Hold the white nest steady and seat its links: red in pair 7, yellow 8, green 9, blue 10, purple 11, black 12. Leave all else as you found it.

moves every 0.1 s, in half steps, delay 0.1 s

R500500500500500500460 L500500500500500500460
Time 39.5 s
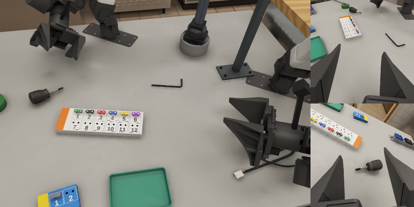C552 R438607380511525404428435475075 L538606334410524537542522588075

R500500497502498503460 L497498500493502500460
R501500492505496506460 L491496501484506502460
R502498486508490511460 L487496502476510500500
R502490479511486522469 L482496503468514501500
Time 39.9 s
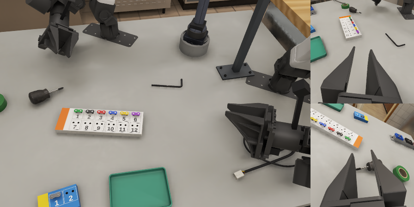C552 R438607380511525404428436475020 L538606334411524538543522588027

R500484470513480532500 L475500503464520501500
R501480464515474541500 L470510502461524501500
R507480458517466547500 L465518503456528500500
R509478454516458553500 L462522505450534502500
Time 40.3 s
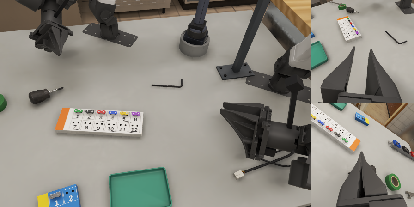C552 R439604376517530406438430466000 L535606335413527541548531582027

R509484451517452557500 L456524507442538502500
R511488450516446560500 L449526505436542504500
R511500450515442561500 L442530502430546506500
R511508450512438561500 L440534502426548507500
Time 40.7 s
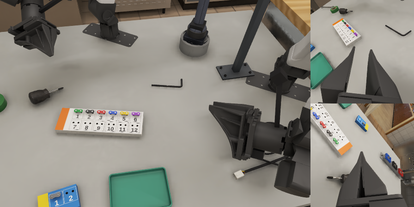C552 R439600368526539412463420453000 L529607337419535547559548565027

R510522453512434561500 L436538500421550508500
R507532455509430560500 L432542498420550509500
R507544458506426560500 L429544497421548510500
R506554461505424558500 L428546496422548512500
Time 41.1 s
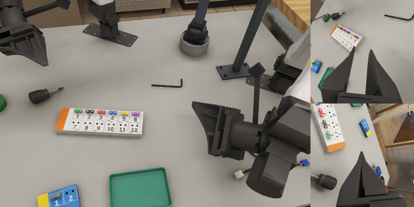C552 R439599359538549422497416446000 L521609338427546551566567534027

R509568461502420558500 L425548495422548512500
R509576461501418556500 L422550495423548514500
R509584461500416552500 L418550493423548514500
R507588463498418548500 L415550492425548515500
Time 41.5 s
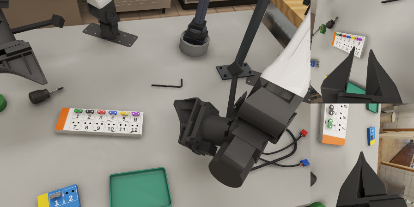C552 R440606352548559435532419450000 L511612339434557550565576499027

R505588466497422544500 L414550491425548515500
R505586469497428537500 L413548489425546515500
R504580475498434531500 L412544487425546515500
R502570476499442526500 L409542487423546516500
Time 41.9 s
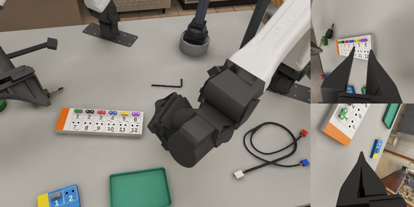C552 R441616345555567450559426467000 L500617341440566545555575464027

R501560482500452520500 L408538485421544518500
R502548489502460516500 L408536483421544518500
R504536495 L408532483421542518500
R502526496 L408528483420540516500
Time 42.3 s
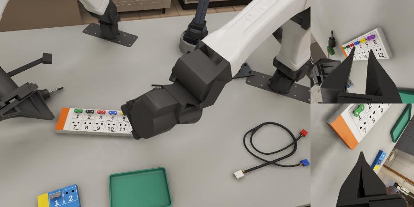C552 R441623340558571460570431482000 L489620342442573537539564434027

L408524483421538518500
R503514500 L411520486423536516500
L415518488426534517500
R502510503 L421516486432530515500
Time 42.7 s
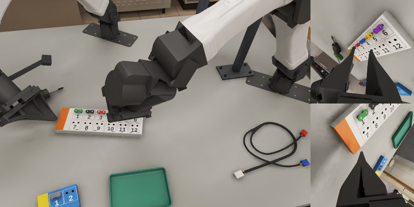C552 R441625340559572463573433485000 L479621344442578524522544413027

L426516487436528514500
L432516488441526511500
L437514489447522509500
L443514492453520510500
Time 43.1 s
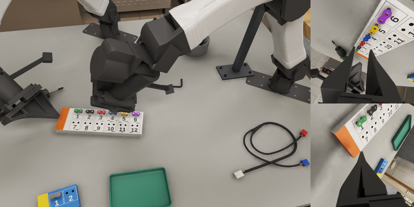C552 R441625340559572463573433485000 L471623345440579513508522403027

L449512495459518508500
L455510496463516507500
R501510502504498502500 L462510495470514507500
L465508496475510506500
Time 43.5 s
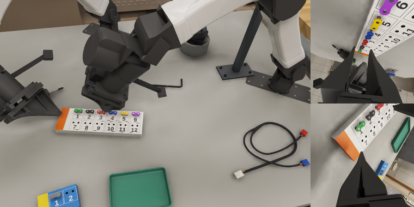C552 R442625340559572464572433485000 L466624346439579506500507400027

R499510498 L469508495481508504500
L474506499
L479506498492504503500
L482506499
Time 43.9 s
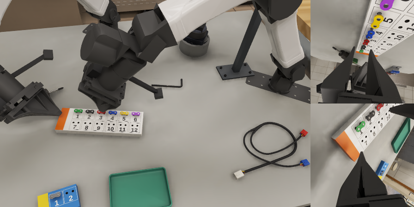C552 R442625340559572464572433485000 L464625346439579502496500400027

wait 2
R498508497493498507500 L482506496
R496508495487496512500 L482508496494500502500
R496514495482496516500 L480510492
R498518497480496517500 L480510492491500501500
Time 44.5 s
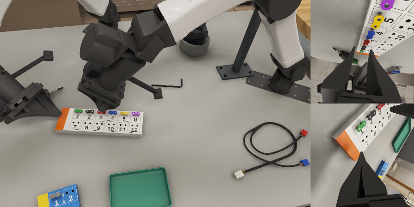C552 R441626340559572463573433485000 L464625347439579502496500400027

R498510494 L479510491
R497508492483496515500 L479510491491500501500
R498520494490496510500 L479510491
R500536503499496506500 L480510492
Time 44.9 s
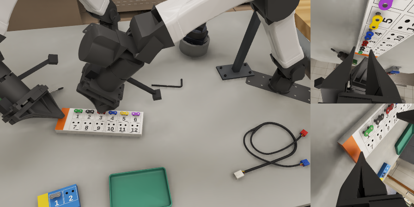C552 R442628341557572460575435489000 L464626346439579501497498400027

R495552511506496508500 L483510493492502503500
R490562517513496511500 L482510496
R488572524515496514500 L482508496
R486576528519496516500
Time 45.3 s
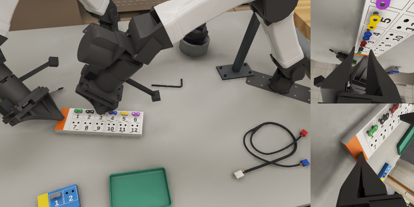C552 R441631340556573460576436489000 L463626345439579500497497400027

R485578531
R487576529519496516500
R487576529
hold
L490514500497500500492
L497524502499498496500
L505538504501496494500
L506544505503496493500
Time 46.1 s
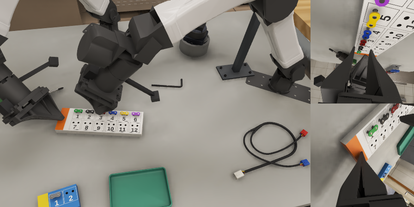C552 R441631341555573460577437489000 L463626345439579499496496400027

L506548505
L504550505
L505552506501498494500
L509554506501498492500
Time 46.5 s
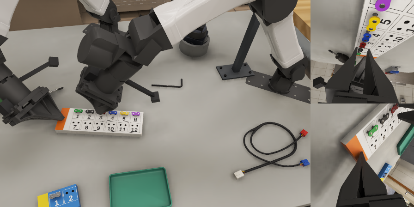C552 R441631341555573460577437489000 L463628345439579499497497400019

L516554508502498489500
L516548508
hold
hold
L513546508501498492482
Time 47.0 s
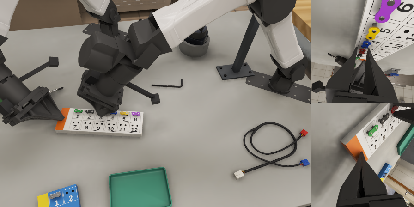C552 R441631341555573460577437489000 L463630345440580499497497400019

hold
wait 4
L502496503494500499500
L491452501490502507500
L487434502488502511500
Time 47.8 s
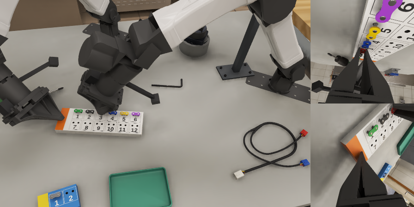C552 R441631341555573460577437489000 L463630345440580499498497400009

L487428502490502510500
L492448496495502504500
L496472491502502496500
L490488483504502492500
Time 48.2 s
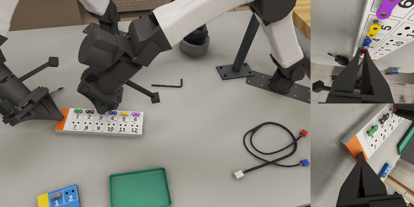C552 R441631341555573460577437489000 L463628345439579497498494400009

L478500476506502488500
L462518475
L456540473507502483500
L462548475
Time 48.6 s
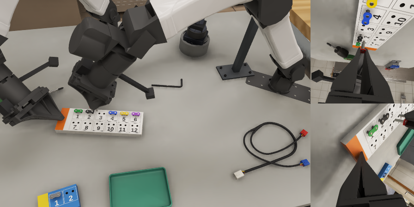C552 R441631341555573460577437489000 L458622343438579497497494400009

L468544479
L472530481506502491500
L473516483502502499500
L482508486501502502500
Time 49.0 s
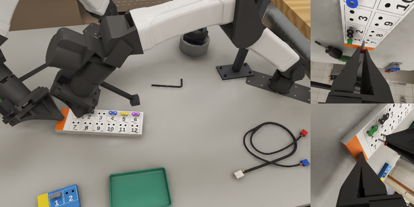C552 R441631341555573460576436489000 L451627339442581498498495400009

L491508491
hold
hold
L511534502506502491500
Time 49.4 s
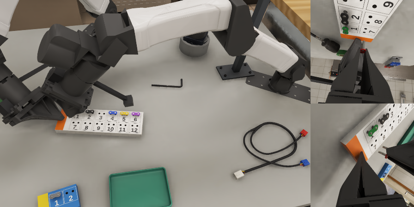C552 R441631341555573460576436489000 L447624337439579497498494400009

L516536501507500490500
L512520499505500494500
L504502495503500500500
L498500494501500504500
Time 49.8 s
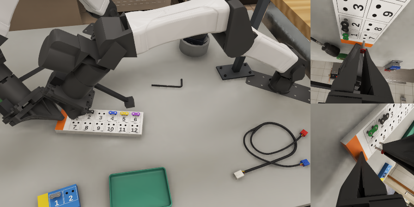C552 R441631341555573460576436489000 L447624337439579497498495400009

L499510496
L509530499503500498500
L522546504506500488500
L522536504506500488500
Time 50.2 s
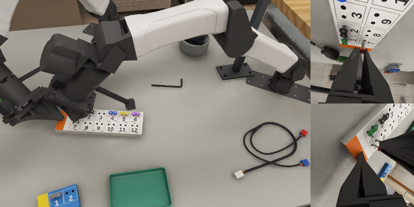C552 R441631341555573460576436489000 L448626337439579497498495400009

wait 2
L515534494500498490500
L511540487
L508540484499498491500
L507540483
L510546483497498490500
L517554485499498486500
hold
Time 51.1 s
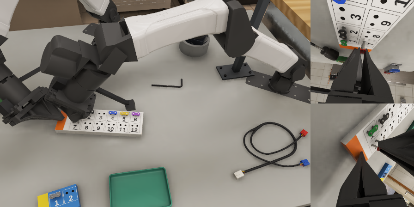C552 R441631341555573460576436489000 L448627337440580497498495400009

hold
L509530491498498494500
L501514494497498500500
L506524498498498497500
L514538502501498492500
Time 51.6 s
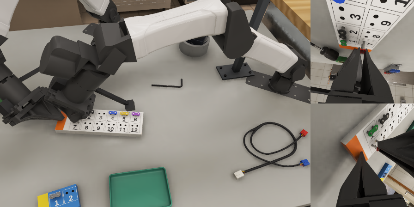C552 R441631341555573460576436489000 L447627337439579497498495400009

L508520501499498496500
L500494497498498501500
L498488497497498502500
hold
L499488496
L499488496
L499490496
L499496496
L500504497
L508520501498498497500
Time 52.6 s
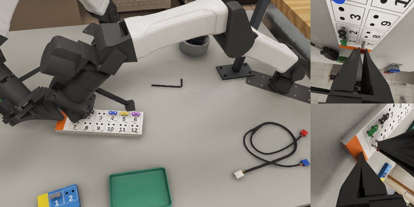C552 R441631341555573460576436489000 L448627337439579497498495400009

L517530503500498493500
L510504500499498496500
L503470498497498502500
L503464498
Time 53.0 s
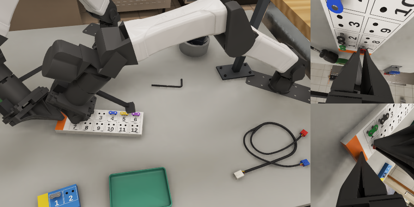C552 R441631341555573460576436489000 L448629338439579497498495400009

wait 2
L504464495498500504517
L507462493499502506500
L524454492
L545446494498504504500
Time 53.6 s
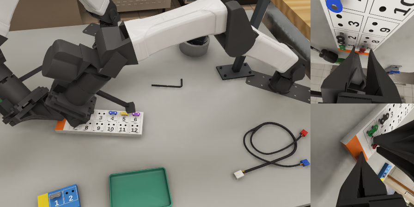C552 R441631341555573460576436489000 L448629337439579497498495400026

L582446500496502501500
L610448505494500499500
L620460522494502499500
L617470539494504499500
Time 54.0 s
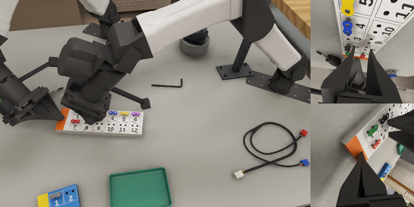C552 R441631341555573460576436489000 L460627338444583498497496400026

L597482541494504502500
L573492533494504502500
L552498514496502501500
L537502500497500500500
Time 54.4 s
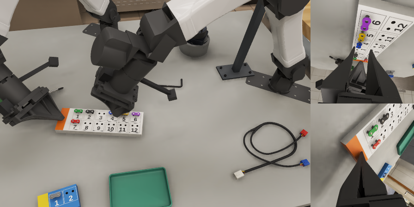C552 R441631341555573460576436489000 L475626344447585499496496400026

L520496490497498502500
hold
hold
hold
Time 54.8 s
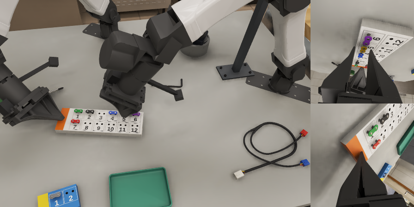C552 R441631341555573460576436489000 L479629344449586499496497400026

L497480490496498508492
L496482491497498507500
L496484491499498508500
L497490492
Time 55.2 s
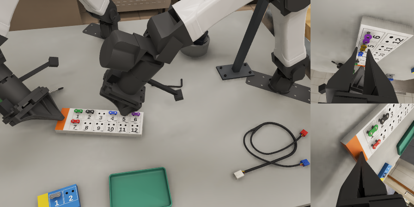C552 R441631341555573460576436489000 L479628344448585499496497400018

L500512493500498503500
L504534495502498496500
L509542499503498493500
L512544499503498490500
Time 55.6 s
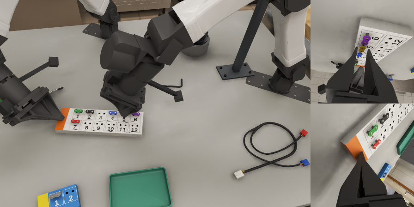C552 R441631341555573460576436489000 L479629344448585499497497400018

L514546499
hold
hold
L513536498504498492482
hold
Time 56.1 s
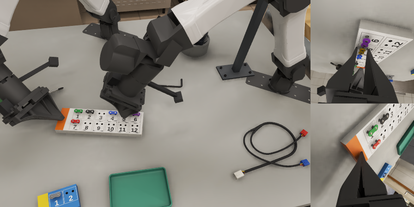C552 R441631341555573460576436489000 L479630344448586499497497400018

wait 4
L502492499496500501500
L490452500490502507500
L487436502489502508500
L487432502
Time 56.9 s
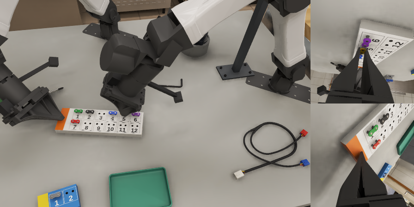C552 R441631341555573460576436489000 L479630344448585499496497400009

L492450496495502504500
L494472492502502496500
L481488484506502491500
L462498478506500488500
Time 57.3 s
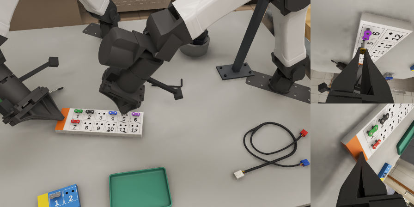C552 R441631341555573460576436489000 L478626344448585498496495400009

L433514482505500484500
L418532485506498481500
L423538482
L438536479504500482500
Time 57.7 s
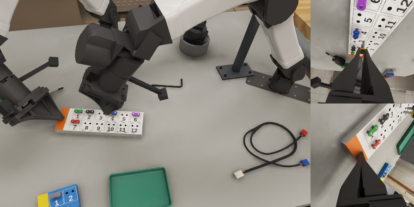C552 R441631341555573460576436489000 L467624340449586498496495400009

L452528478503500490500
L463518483502502499500
L480512490
L492516496502502499500
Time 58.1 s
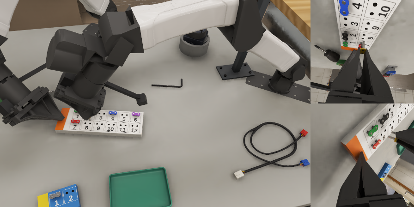C552 R441631341555573460576436489000 L457625337449586498496495400009

L500522500
hold
L507524503
L502500503499500498500
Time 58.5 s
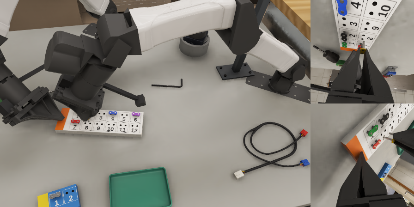C552 R441631341555573460576436489000 L455624336447585498497495400009

L497478502495500504500
L494478502495500506500
L493480500
L492488499
L492494499
L501504502497500500500
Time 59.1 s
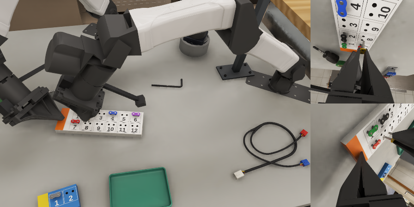C552 R441631341555573460576436489000 L455625337447585497496495400009

L510512503499500496500
L512508503
L512508503498500494500
hold
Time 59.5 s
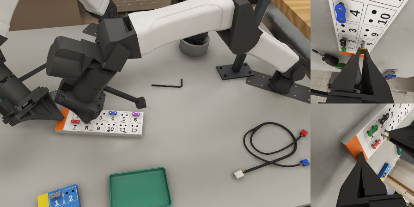C552 R441631341555573460576436489000 L456627337448585497496495400009

hold
L504498512500500497500
L499488518503500500500
L496486522
L496488525504502502500
L500494524504502499500
L504500522503502498500
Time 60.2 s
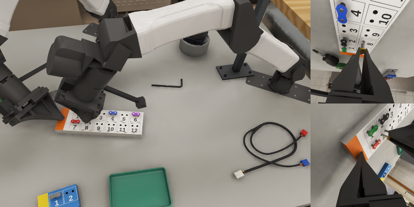C552 R441631341555573460576436489000 L455627338448585498496495400009

L505500521
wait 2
L504520502502500496500
L502534486
L501538482501500494500
L503540480
L505544486501500492500
L510550490
L510550493503500490500
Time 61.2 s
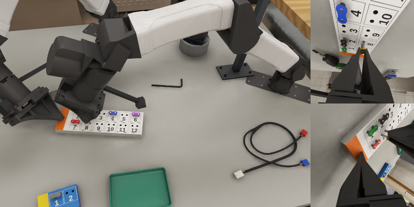C552 R441631341555573460576436489000 L455627337448585497497495400009

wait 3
L500522500499502498500
L495504506495502504500
L500512510496502501500
L507524513496502495500
L504506505496502498500
L497484502496502501500
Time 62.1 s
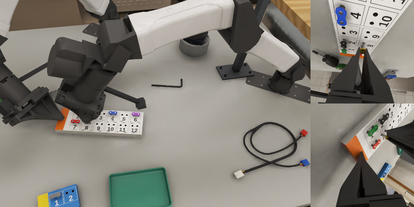C552 R441631341555573460576436489000 L456628337448585497496495400009

L497472502497502502500
L497470502
hold
hold
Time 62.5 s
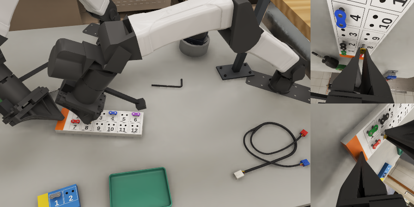C552 R441631341555573460576436489000 L455628337448585497496494400009

L496484505500502503500
L497492507502502503500
L504504509504502499500
L510510510505502496500
L504494509503502500500
L497476507502502503500
L495468506501502504500
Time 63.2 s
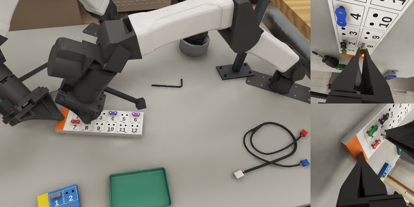C552 R441631341555573460576436489000 L456628337448585497496494400009

hold
hold
L496480505
L498496504502502503500
L505510506503502498500
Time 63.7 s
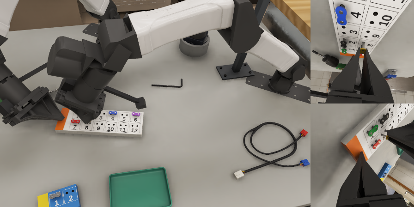C552 R441631341555573460576436489000 L455627337448585497496494400009

L510518507504502495500
L506500508503502498500
L499480506502502503500
L496474505
L497474507501502504500
L497472507
L497474507
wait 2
L497484502501500504500
L498494501500500503500
L505508504502500499500
L511516505502500496500
L507500503502500499500
L501478502500500503500
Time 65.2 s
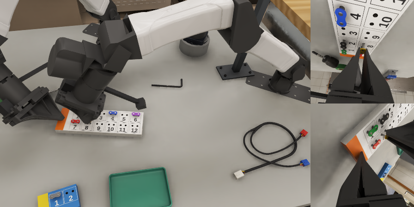C552 R441631341555573460576436489000 L456628337448585497496494400009

L498468501
L498466501499500506500
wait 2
L501478504501500504500
L502488506502502503500
L509500509503502498500
L513508511504502495500
L510488510503502498500
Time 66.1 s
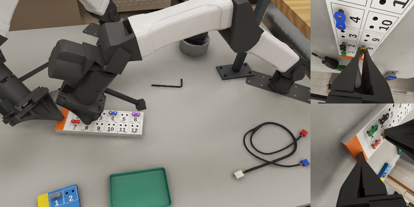C552 R441631341556573460576436489000 L456629337448585497496494400009

L503468508502502503500
L500464507
L500462507501502504500
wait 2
L502492513504500499517
L503512518506500495500
L497510520508500497500
L486496525508500501500
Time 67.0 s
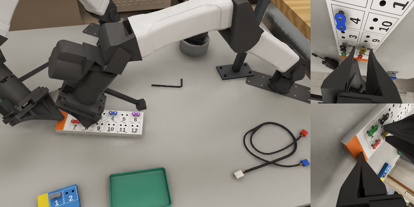C552 R441631341556573460576436489000 L456629338448585497496495400026

L467464529507500513500
L446436534504500526500
L440442543502500530500
L442458549504500529500
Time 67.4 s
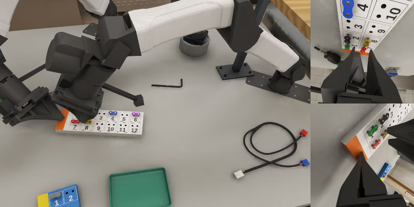C552 R441631341556573460576436489000 L453625339445583498497496400026

L448474548504502526500
L462482543
L475484530503502515500
L484480519
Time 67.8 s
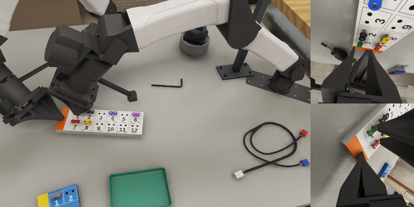C552 R441631341556573460576436489000 L448626345440580499497497400026

L488474511501502509500
hold
hold
hold
L491464504499502508492
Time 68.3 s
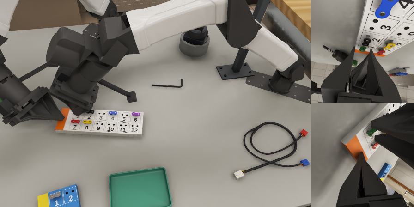C552 R441631341556573460576436489000 L448628346439580500497497400026

L490464500497502510500
L490466500495502511500
hold
L489468498
L490472500
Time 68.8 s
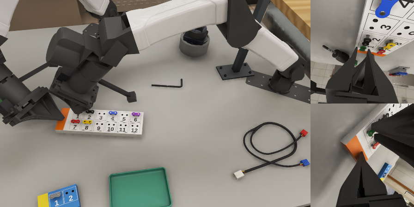C552 R441631341556573460576436489000 L448628346439579500497497400018

L496480501497502507500
L500488503498502504500
L502488503498502501500
hold
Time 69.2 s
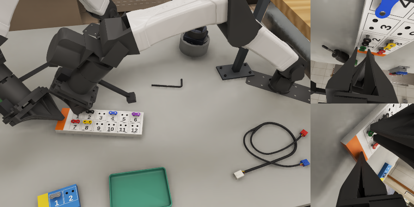C552 R441631341556573460576436489000 L448628346439579499497497400018

hold
L498480501498502504482
hold
hold
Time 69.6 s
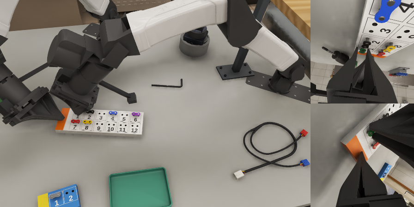C552 R441631341556573460576436489000 L448629346439579500496497400010

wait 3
L494456499495502506500
L490440497491502509500
L492458499494502505500
L497476500494502499500
L503456493497500502500
L509434481499500506500
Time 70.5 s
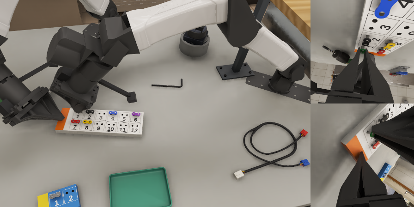C552 R441631341556573460576436489000 L448627346439579499496496400009

L515430469498502511500
L525428460496502515500
L544434456496504518500
L563450454
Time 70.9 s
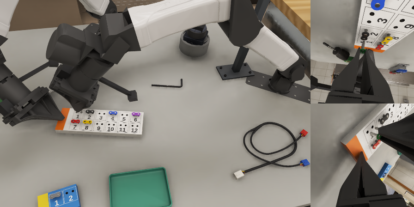C552 R441631341556573460576436489000 L450625344439579499496496400009

L564468459495504514500
L554484466497506510500
L538488475499504508500
L524490482499504506500
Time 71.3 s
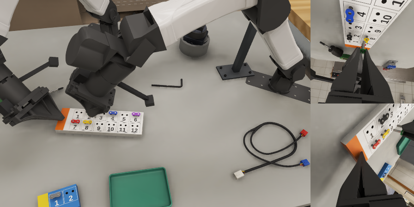C552 R441631341556573460576436489000 L460623338438578498497495400009

L513484488499502506500
hold
hold
hold
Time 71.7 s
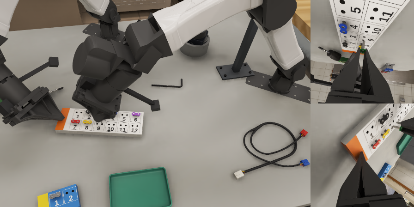C552 R441631341556573460576436489000 L463625336439579499497496400009

L498506501501502502500
L502540506505502496500
L502550506
L504554505
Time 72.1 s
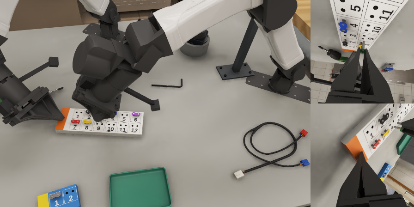C552 R441631341556573460576436489000 L463625336439579498497496400009

L513566508507502490500
L523574511508500484500
L525568511508500484500
hold
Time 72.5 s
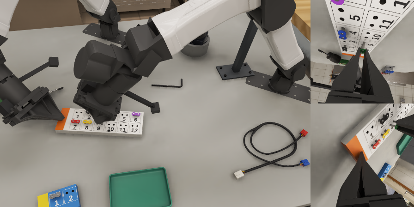C552 R441631341556573460576436489000 L463628337440580499497496400009

hold
hold
L513498508501502494517
L505456506496502501500
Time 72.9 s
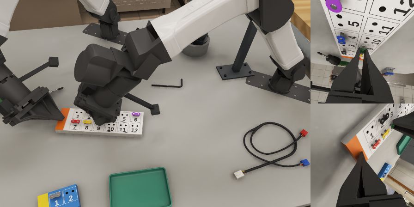C552 R441631341556573460576436489000 L463630337440580499497496400009

L510440507494502499500
L522436514497502492500
L538442522498498487500
L546452533499496481500
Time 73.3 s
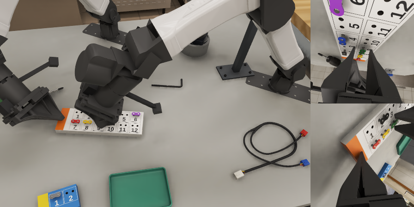C552 R441631341556573460576436489000 L465629337442582500496497400026

L545464542498496484500
L540478545497496485500
L525486538496496491500
L517492530495496496500
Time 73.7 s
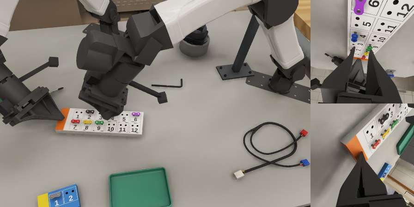C552 R441631341556573460576436489000 L469625342447585499496496400026

L511496519496498498500
L509494509497498500500
hold
L500482500498498504500
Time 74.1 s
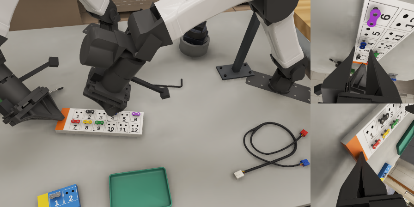C552 R441631341556573460576436489000 L471627345450587498496496400026

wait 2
L502510503502500499492
L505536506504500495500
L505544506
L504548505
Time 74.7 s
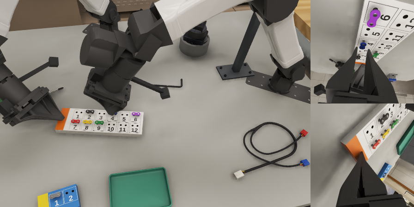C552 R441631341556573460576436489000 L471627345450587499496496400018

L507552507505500494500
L513552508506500491500
L513546508
hold
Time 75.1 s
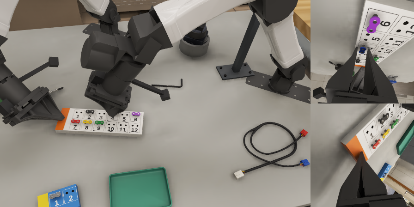C552 R441631341556573460576436489000 L471630345451587499496497400018

hold
L511540509506500491482
hold
hold
hold
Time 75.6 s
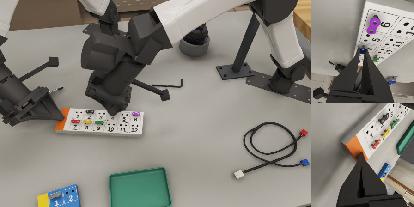C552 R441631341556573460576436489000 L471630345451587499496497400009

L513540508
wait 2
L510522503508500494500
L503498498509498499500
L499462496506498505500
L495426494504498509500
L497416492501500509500
L499420491500502507500
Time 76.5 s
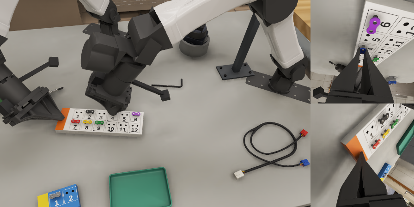C552 R441631341556573460576436489000 L471629344450587500496498400009

L504454485501502502500
L509494479504504495500
L510516470504504492500
L509526464
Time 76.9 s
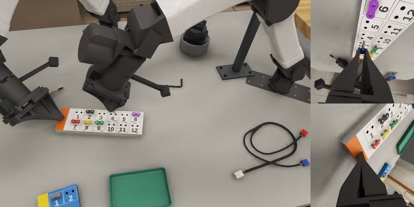C552 R441631341556573460576436489000 L471624343450586500496498400009

L503530463
L501530467
L501526477
L498516484503502498500
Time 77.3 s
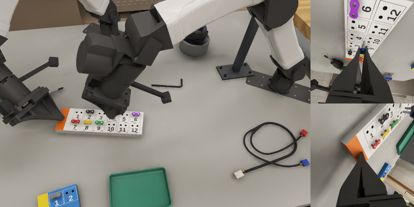C552 R441631341556573460576436489000 L471626338451587500496498400009

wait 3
L496504498501502502500
L493502497498502504500
L490502497
L490504497496502505500
L489506495
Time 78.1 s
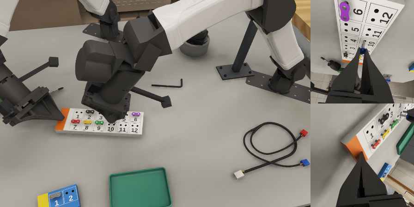C552 R441631341556573460576436489000 L472627337452588501496499400009

L492510496498502504500
L504522499500502497500
L514534502501502492500
L517536503
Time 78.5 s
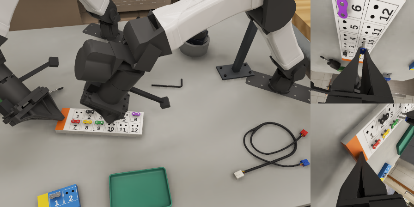C552 R441631341556573460576436489000 L470627336450587500496498400009

hold
hold
hold
L500526497499498496500
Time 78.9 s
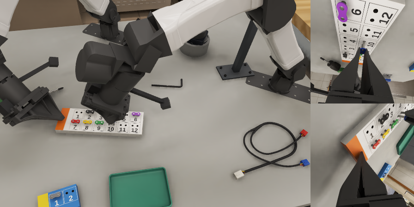C552 R441631341556573460576436489000 L471628336451587500496498400009

L491522491499496498500
L487522489
L487524489
L491526491
L495524494499496498500
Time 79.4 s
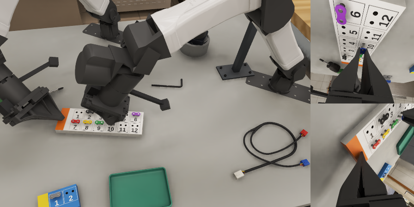C552 R441631341556573460576436489000 L471629336452588500496498400009

L495518494
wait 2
L506494495499498498517
L519474496496500498500
L533464498496500495500
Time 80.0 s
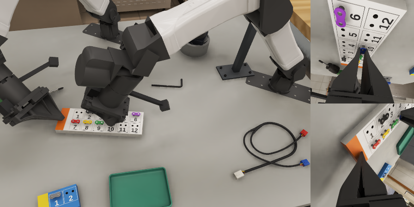C552 R441631341556573460576436489000 L471630336452588500496498400016

L544456500494500492500
L554450513
L556450526492498496500
L561464537492498496500
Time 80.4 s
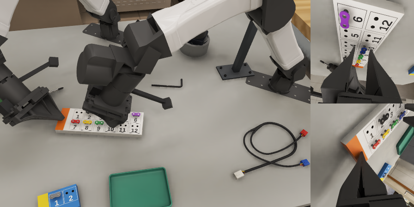C552 R441631341556573460576436489000 L473628337454589500496498400026

L565482542492498496500
L555496542494498495500
L540502535
L524502522496498501500
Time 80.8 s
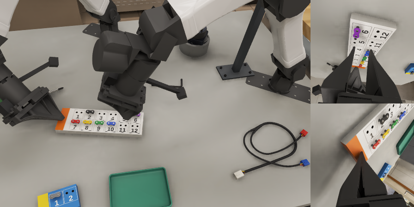C552 R441631341556573460576436489000 L483625342458591499496497400026

L514496509497498502500
hold
hold
hold
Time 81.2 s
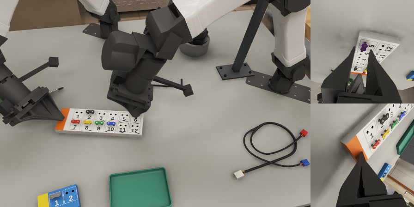C552 R441631341556573460576436489000 L487628345460592499496497400026

L501508494500500500492
L504532492502502496500
L506540491
L504542492
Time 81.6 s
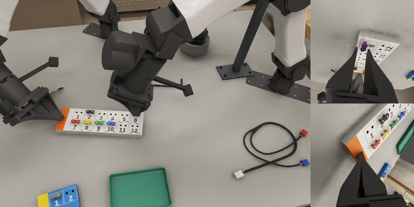C552 R441631341556573460576436489000 L487628344460592499496497400018

L509546496504502495500
L514546499506502491500
L516540501
hold
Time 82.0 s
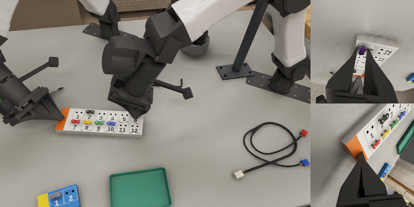C552 R441631341556573460576436489000 L487630344461592499495497400018

hold
L513534501504502492482
hold
hold
hold
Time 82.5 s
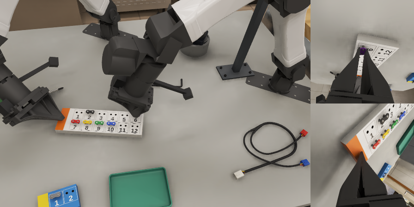C552 R441631341556573460576436489000 L487630344461592499495497400009

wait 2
L508502504496502498500
L504472505490502503500
L494450505489502505500
L488436501489502508500
L495450496495502504500
L499470491502500499500
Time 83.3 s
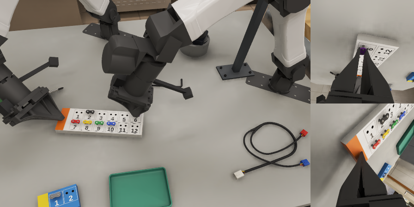C552 R441631341556573460576436489000 L487629344461592498495495400009

L494484482504500495500
L487494475505502494500
L476504470
L470518465
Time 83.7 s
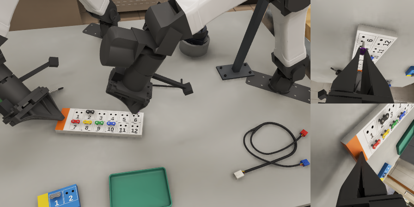C552 R441631341556573460576436489000 L486625343460592497495495400009

L472526468
L476526473
L480520480504502495500
L485514483503502498500
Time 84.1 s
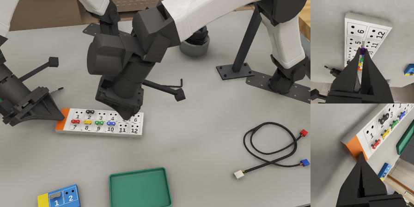C552 R441631341556573460576436489000 L481626338461592497495495400009

L492510489
hold
hold
hold
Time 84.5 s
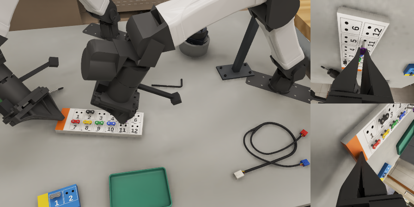C552 R441631341556573460576436489000 L479627336461592497495495400009

L496492495501500504500
L494478495497498510500
L494476492
L494478492
L494480492497498510500
L497484492
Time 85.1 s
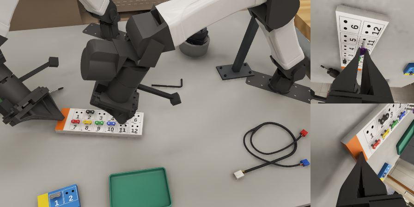C552 R441631341556573460576436489000 L478626336460592497495495400009

L504494495498498504500
L510502497500498500500
L512502499502498499500
hold
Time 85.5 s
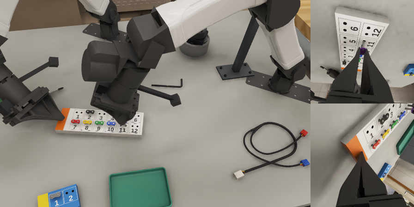C552 R441631341556573460576436489000 L479627336460592497495495400009

hold
L512494496500496500500
L514490492499494498500
L516490491
L517490490
L520494490499494496500
L524498492501494494500
L523498494
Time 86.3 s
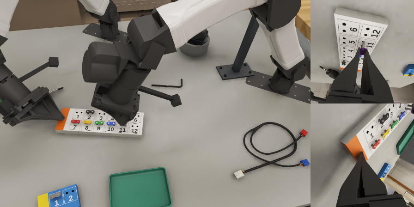C552 R441631341556573460576436489000 L479627335460592497496495400009

hold
hold
L511494509503502498500
L504492522504506499500
L503490528506508501500
L501492529
L506496525504508499500
L509500523505506496500
hold
L511500522
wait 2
L510528510503502493500
L510552500500500493500
L517564500502498489500
L521568502502498486500
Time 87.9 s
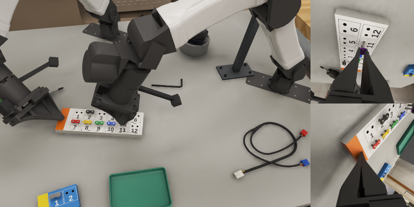C552 R441631341556573460576436489000 L479628336460592498495495400009

L514546499502498489500
L507522500500500493500
L504516499
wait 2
L500512507504500495517
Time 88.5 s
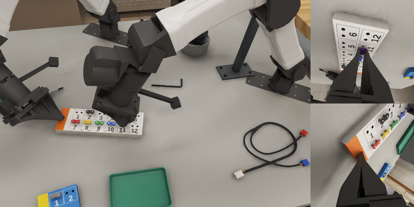C552 R441631341556573460576436489000 L479630336460592497495495400009

L495506516506500495500
L484500522509500496500
L466494527
L440490536510498500500
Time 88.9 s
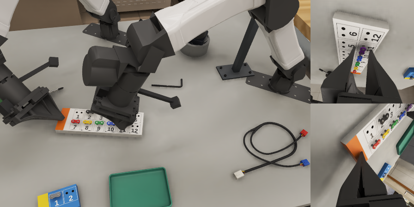C552 R441631341556573460576436489000 L478630336461592498495496400026

L418492547508498504500
L407502553507496507500
L410516553505496506500
L425528547504496505500
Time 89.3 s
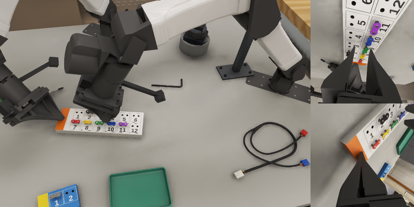C552 R441631341556573460576436489000 L466626340456590498495496400026

L444538538501496502500
L464536526502498499500
L481532514
hold
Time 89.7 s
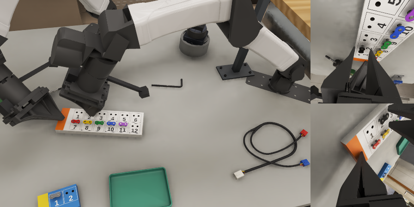C552 R441631341556573460576436489000 L458628346453588499495497400026

hold
hold
hold
L496488491498498504492
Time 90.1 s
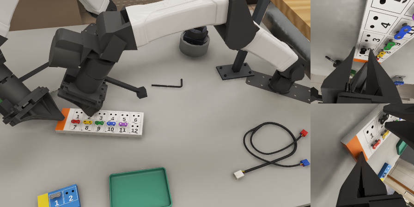C552 R441631341556573460576436489000 L457629346453588499495497400026

L493468483497500510500
L489462481495500511500
L487464485497500512500
hold
L485468489
L490474490497500510500
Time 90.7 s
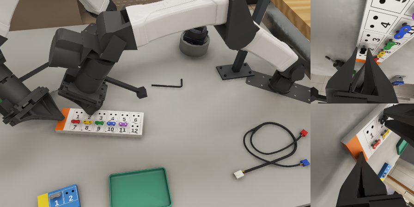C552 R441631341556573460576436489000 L457629345452588499496497400018

L497482492497500507500
L498484494498500504500
L500484493
hold
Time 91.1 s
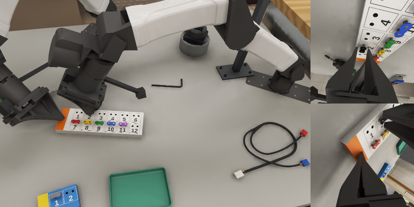C552 R441631341556573460576436489000 L456629345451587499496496400018

hold
L500480493498500504482
hold
hold
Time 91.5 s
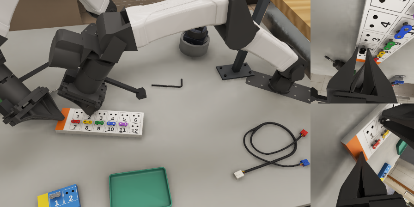C552 R441631341556573460576436489000 L456629345452588499496496400010

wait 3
L502492499506500501500
L504502502512498496500
L502498503
L501488502510498497500
L502488503
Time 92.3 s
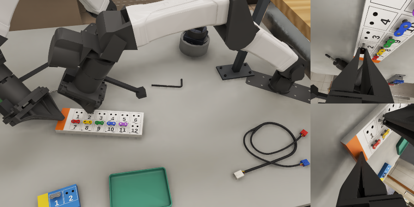C552 R441631341556573460576436489000 L457628345453588501496499400009

L504498505506500498500
L513518508
L515526507
L509526506
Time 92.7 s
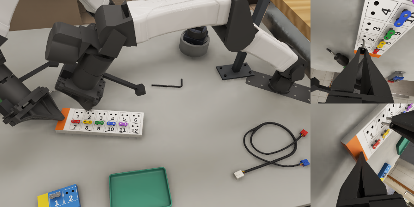C552 R441631341556573460576436489000 L456625345451587501496499400009

L508524504
hold
hold
L515482484500502507500
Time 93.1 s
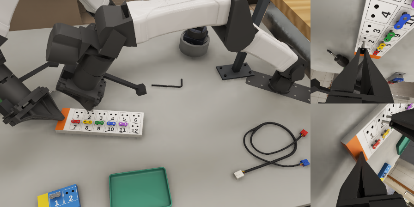C552 R441631341556573460576436489000 L456625345452587502496499400009

L530448466496504518500
L566444455494506519500
L604444449493506517500
L620458450493506515500
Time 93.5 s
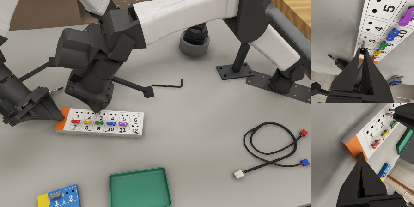C552 R441631341556573460576436489000 L462624343451587502495500400009

L620476458494506512500
L602492470497506510500
L581500479499508506500
L554496483499506506500
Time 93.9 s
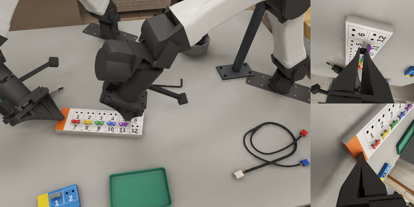C552 R441631341556573460576436489000 L481623337451587501496499400009

L527488486499504508500
L509482489499502508500
hold
hold
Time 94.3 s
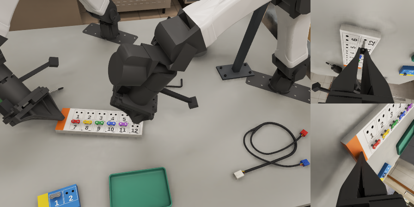C552 R441631341556573460576436489000 L487625335452588502495499400009

hold
L489502498501500504500
L490526503504498499500
L488534501
L490538500
L501548504506498495500
L510550507509498491500
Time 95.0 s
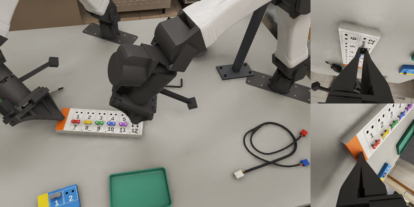C552 R441631341556573460576436489000 L487627336453588502495500400009

L514544509
hold
L514536509507498493500
hold
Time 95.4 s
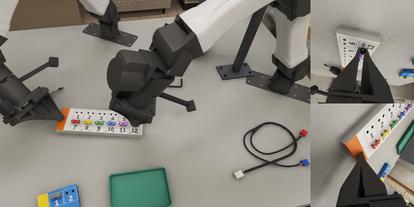C552 R441631341556573460576436489000 L487629336454589502496500400009

L513526508
L504510502502500499500
L499494498496502505500
L504496499497502502500
L508502501497502500500
L510494503
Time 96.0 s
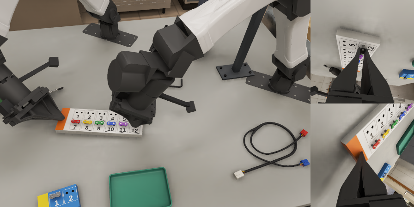C552 R441631341556572460576436489000 L487630336453588502496500400009

L508486501498502501500
L508484501
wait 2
L500470500498500504517
R486572528 L493458497497500507500
R486558522515496514500 L494450499
R490536517511498509500 L497442500498500504500
R498500514508498504500 L501436502500500503500
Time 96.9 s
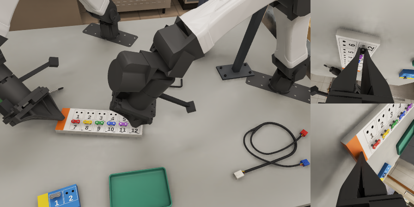C552 R441631341556572460576436489000 L487629336453588502495500400009

R503466510506500498500 L504434502500500500500
R501456504503500500500 L500434500498500504500
R495452496497500502500 L495440496497500507500
R492456489 L493450497
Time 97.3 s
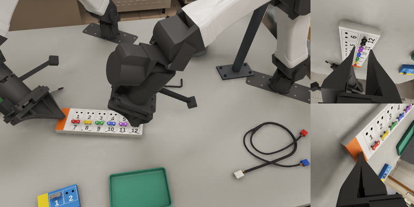C552 R442629342557572461575435488000 L487625336453588502495500400026

R489462485
L493462497
hold
R494472495494500505530 L494468499498500504500
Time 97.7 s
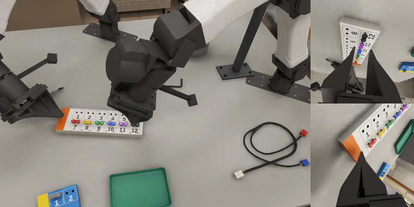C552 R441627341557572461575435488000 L486623336453588502495500400026

R492464506495500504500 L497482502500500497500
R488452521497500502500 L497494507503498488500
R491444541500500500500 L496490508506498481500
R493438559504498499500 L495486506508498477500
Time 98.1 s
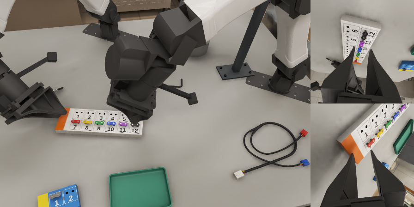C552 R441626341557572461575435488030 L486621336453588502495500400026

R494434571 L495488506508498474500
R500434574 L499484508510498473500
R503438572 L499478508510498473500
R502442568 L497476507
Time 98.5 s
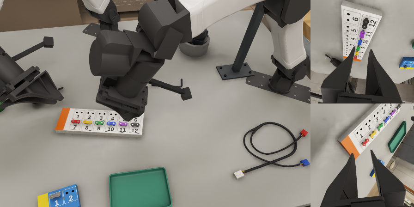C552 R440618348556573461575435487030 L482617335458591504495502400026

R500448554 L499480506508498477500
R498458546500498500500 L503488508
R499468536498500501500 L501498504504500485500
R499476526 L493502500501500492500
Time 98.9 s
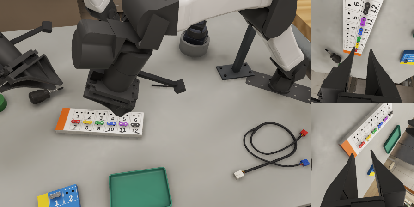C552 R439612354557573462575435487030 L479612334461592505496504400026

L496510501501500494500
hold
hold
hold
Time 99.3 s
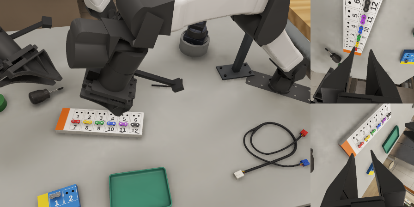C552 R439611355556573461575435487030 L478611334462592506496504400026

hold
hold
hold
hold
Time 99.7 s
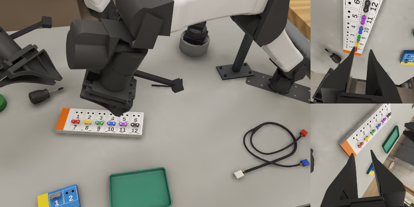C552 R439610355557573461575435487030 L478611334462592506496504400026

hold
hold
hold
hold
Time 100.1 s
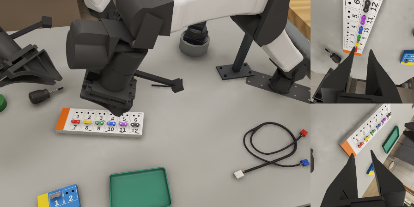C552 R439610355557573461575435487030 L478611334462592506496504400026

done
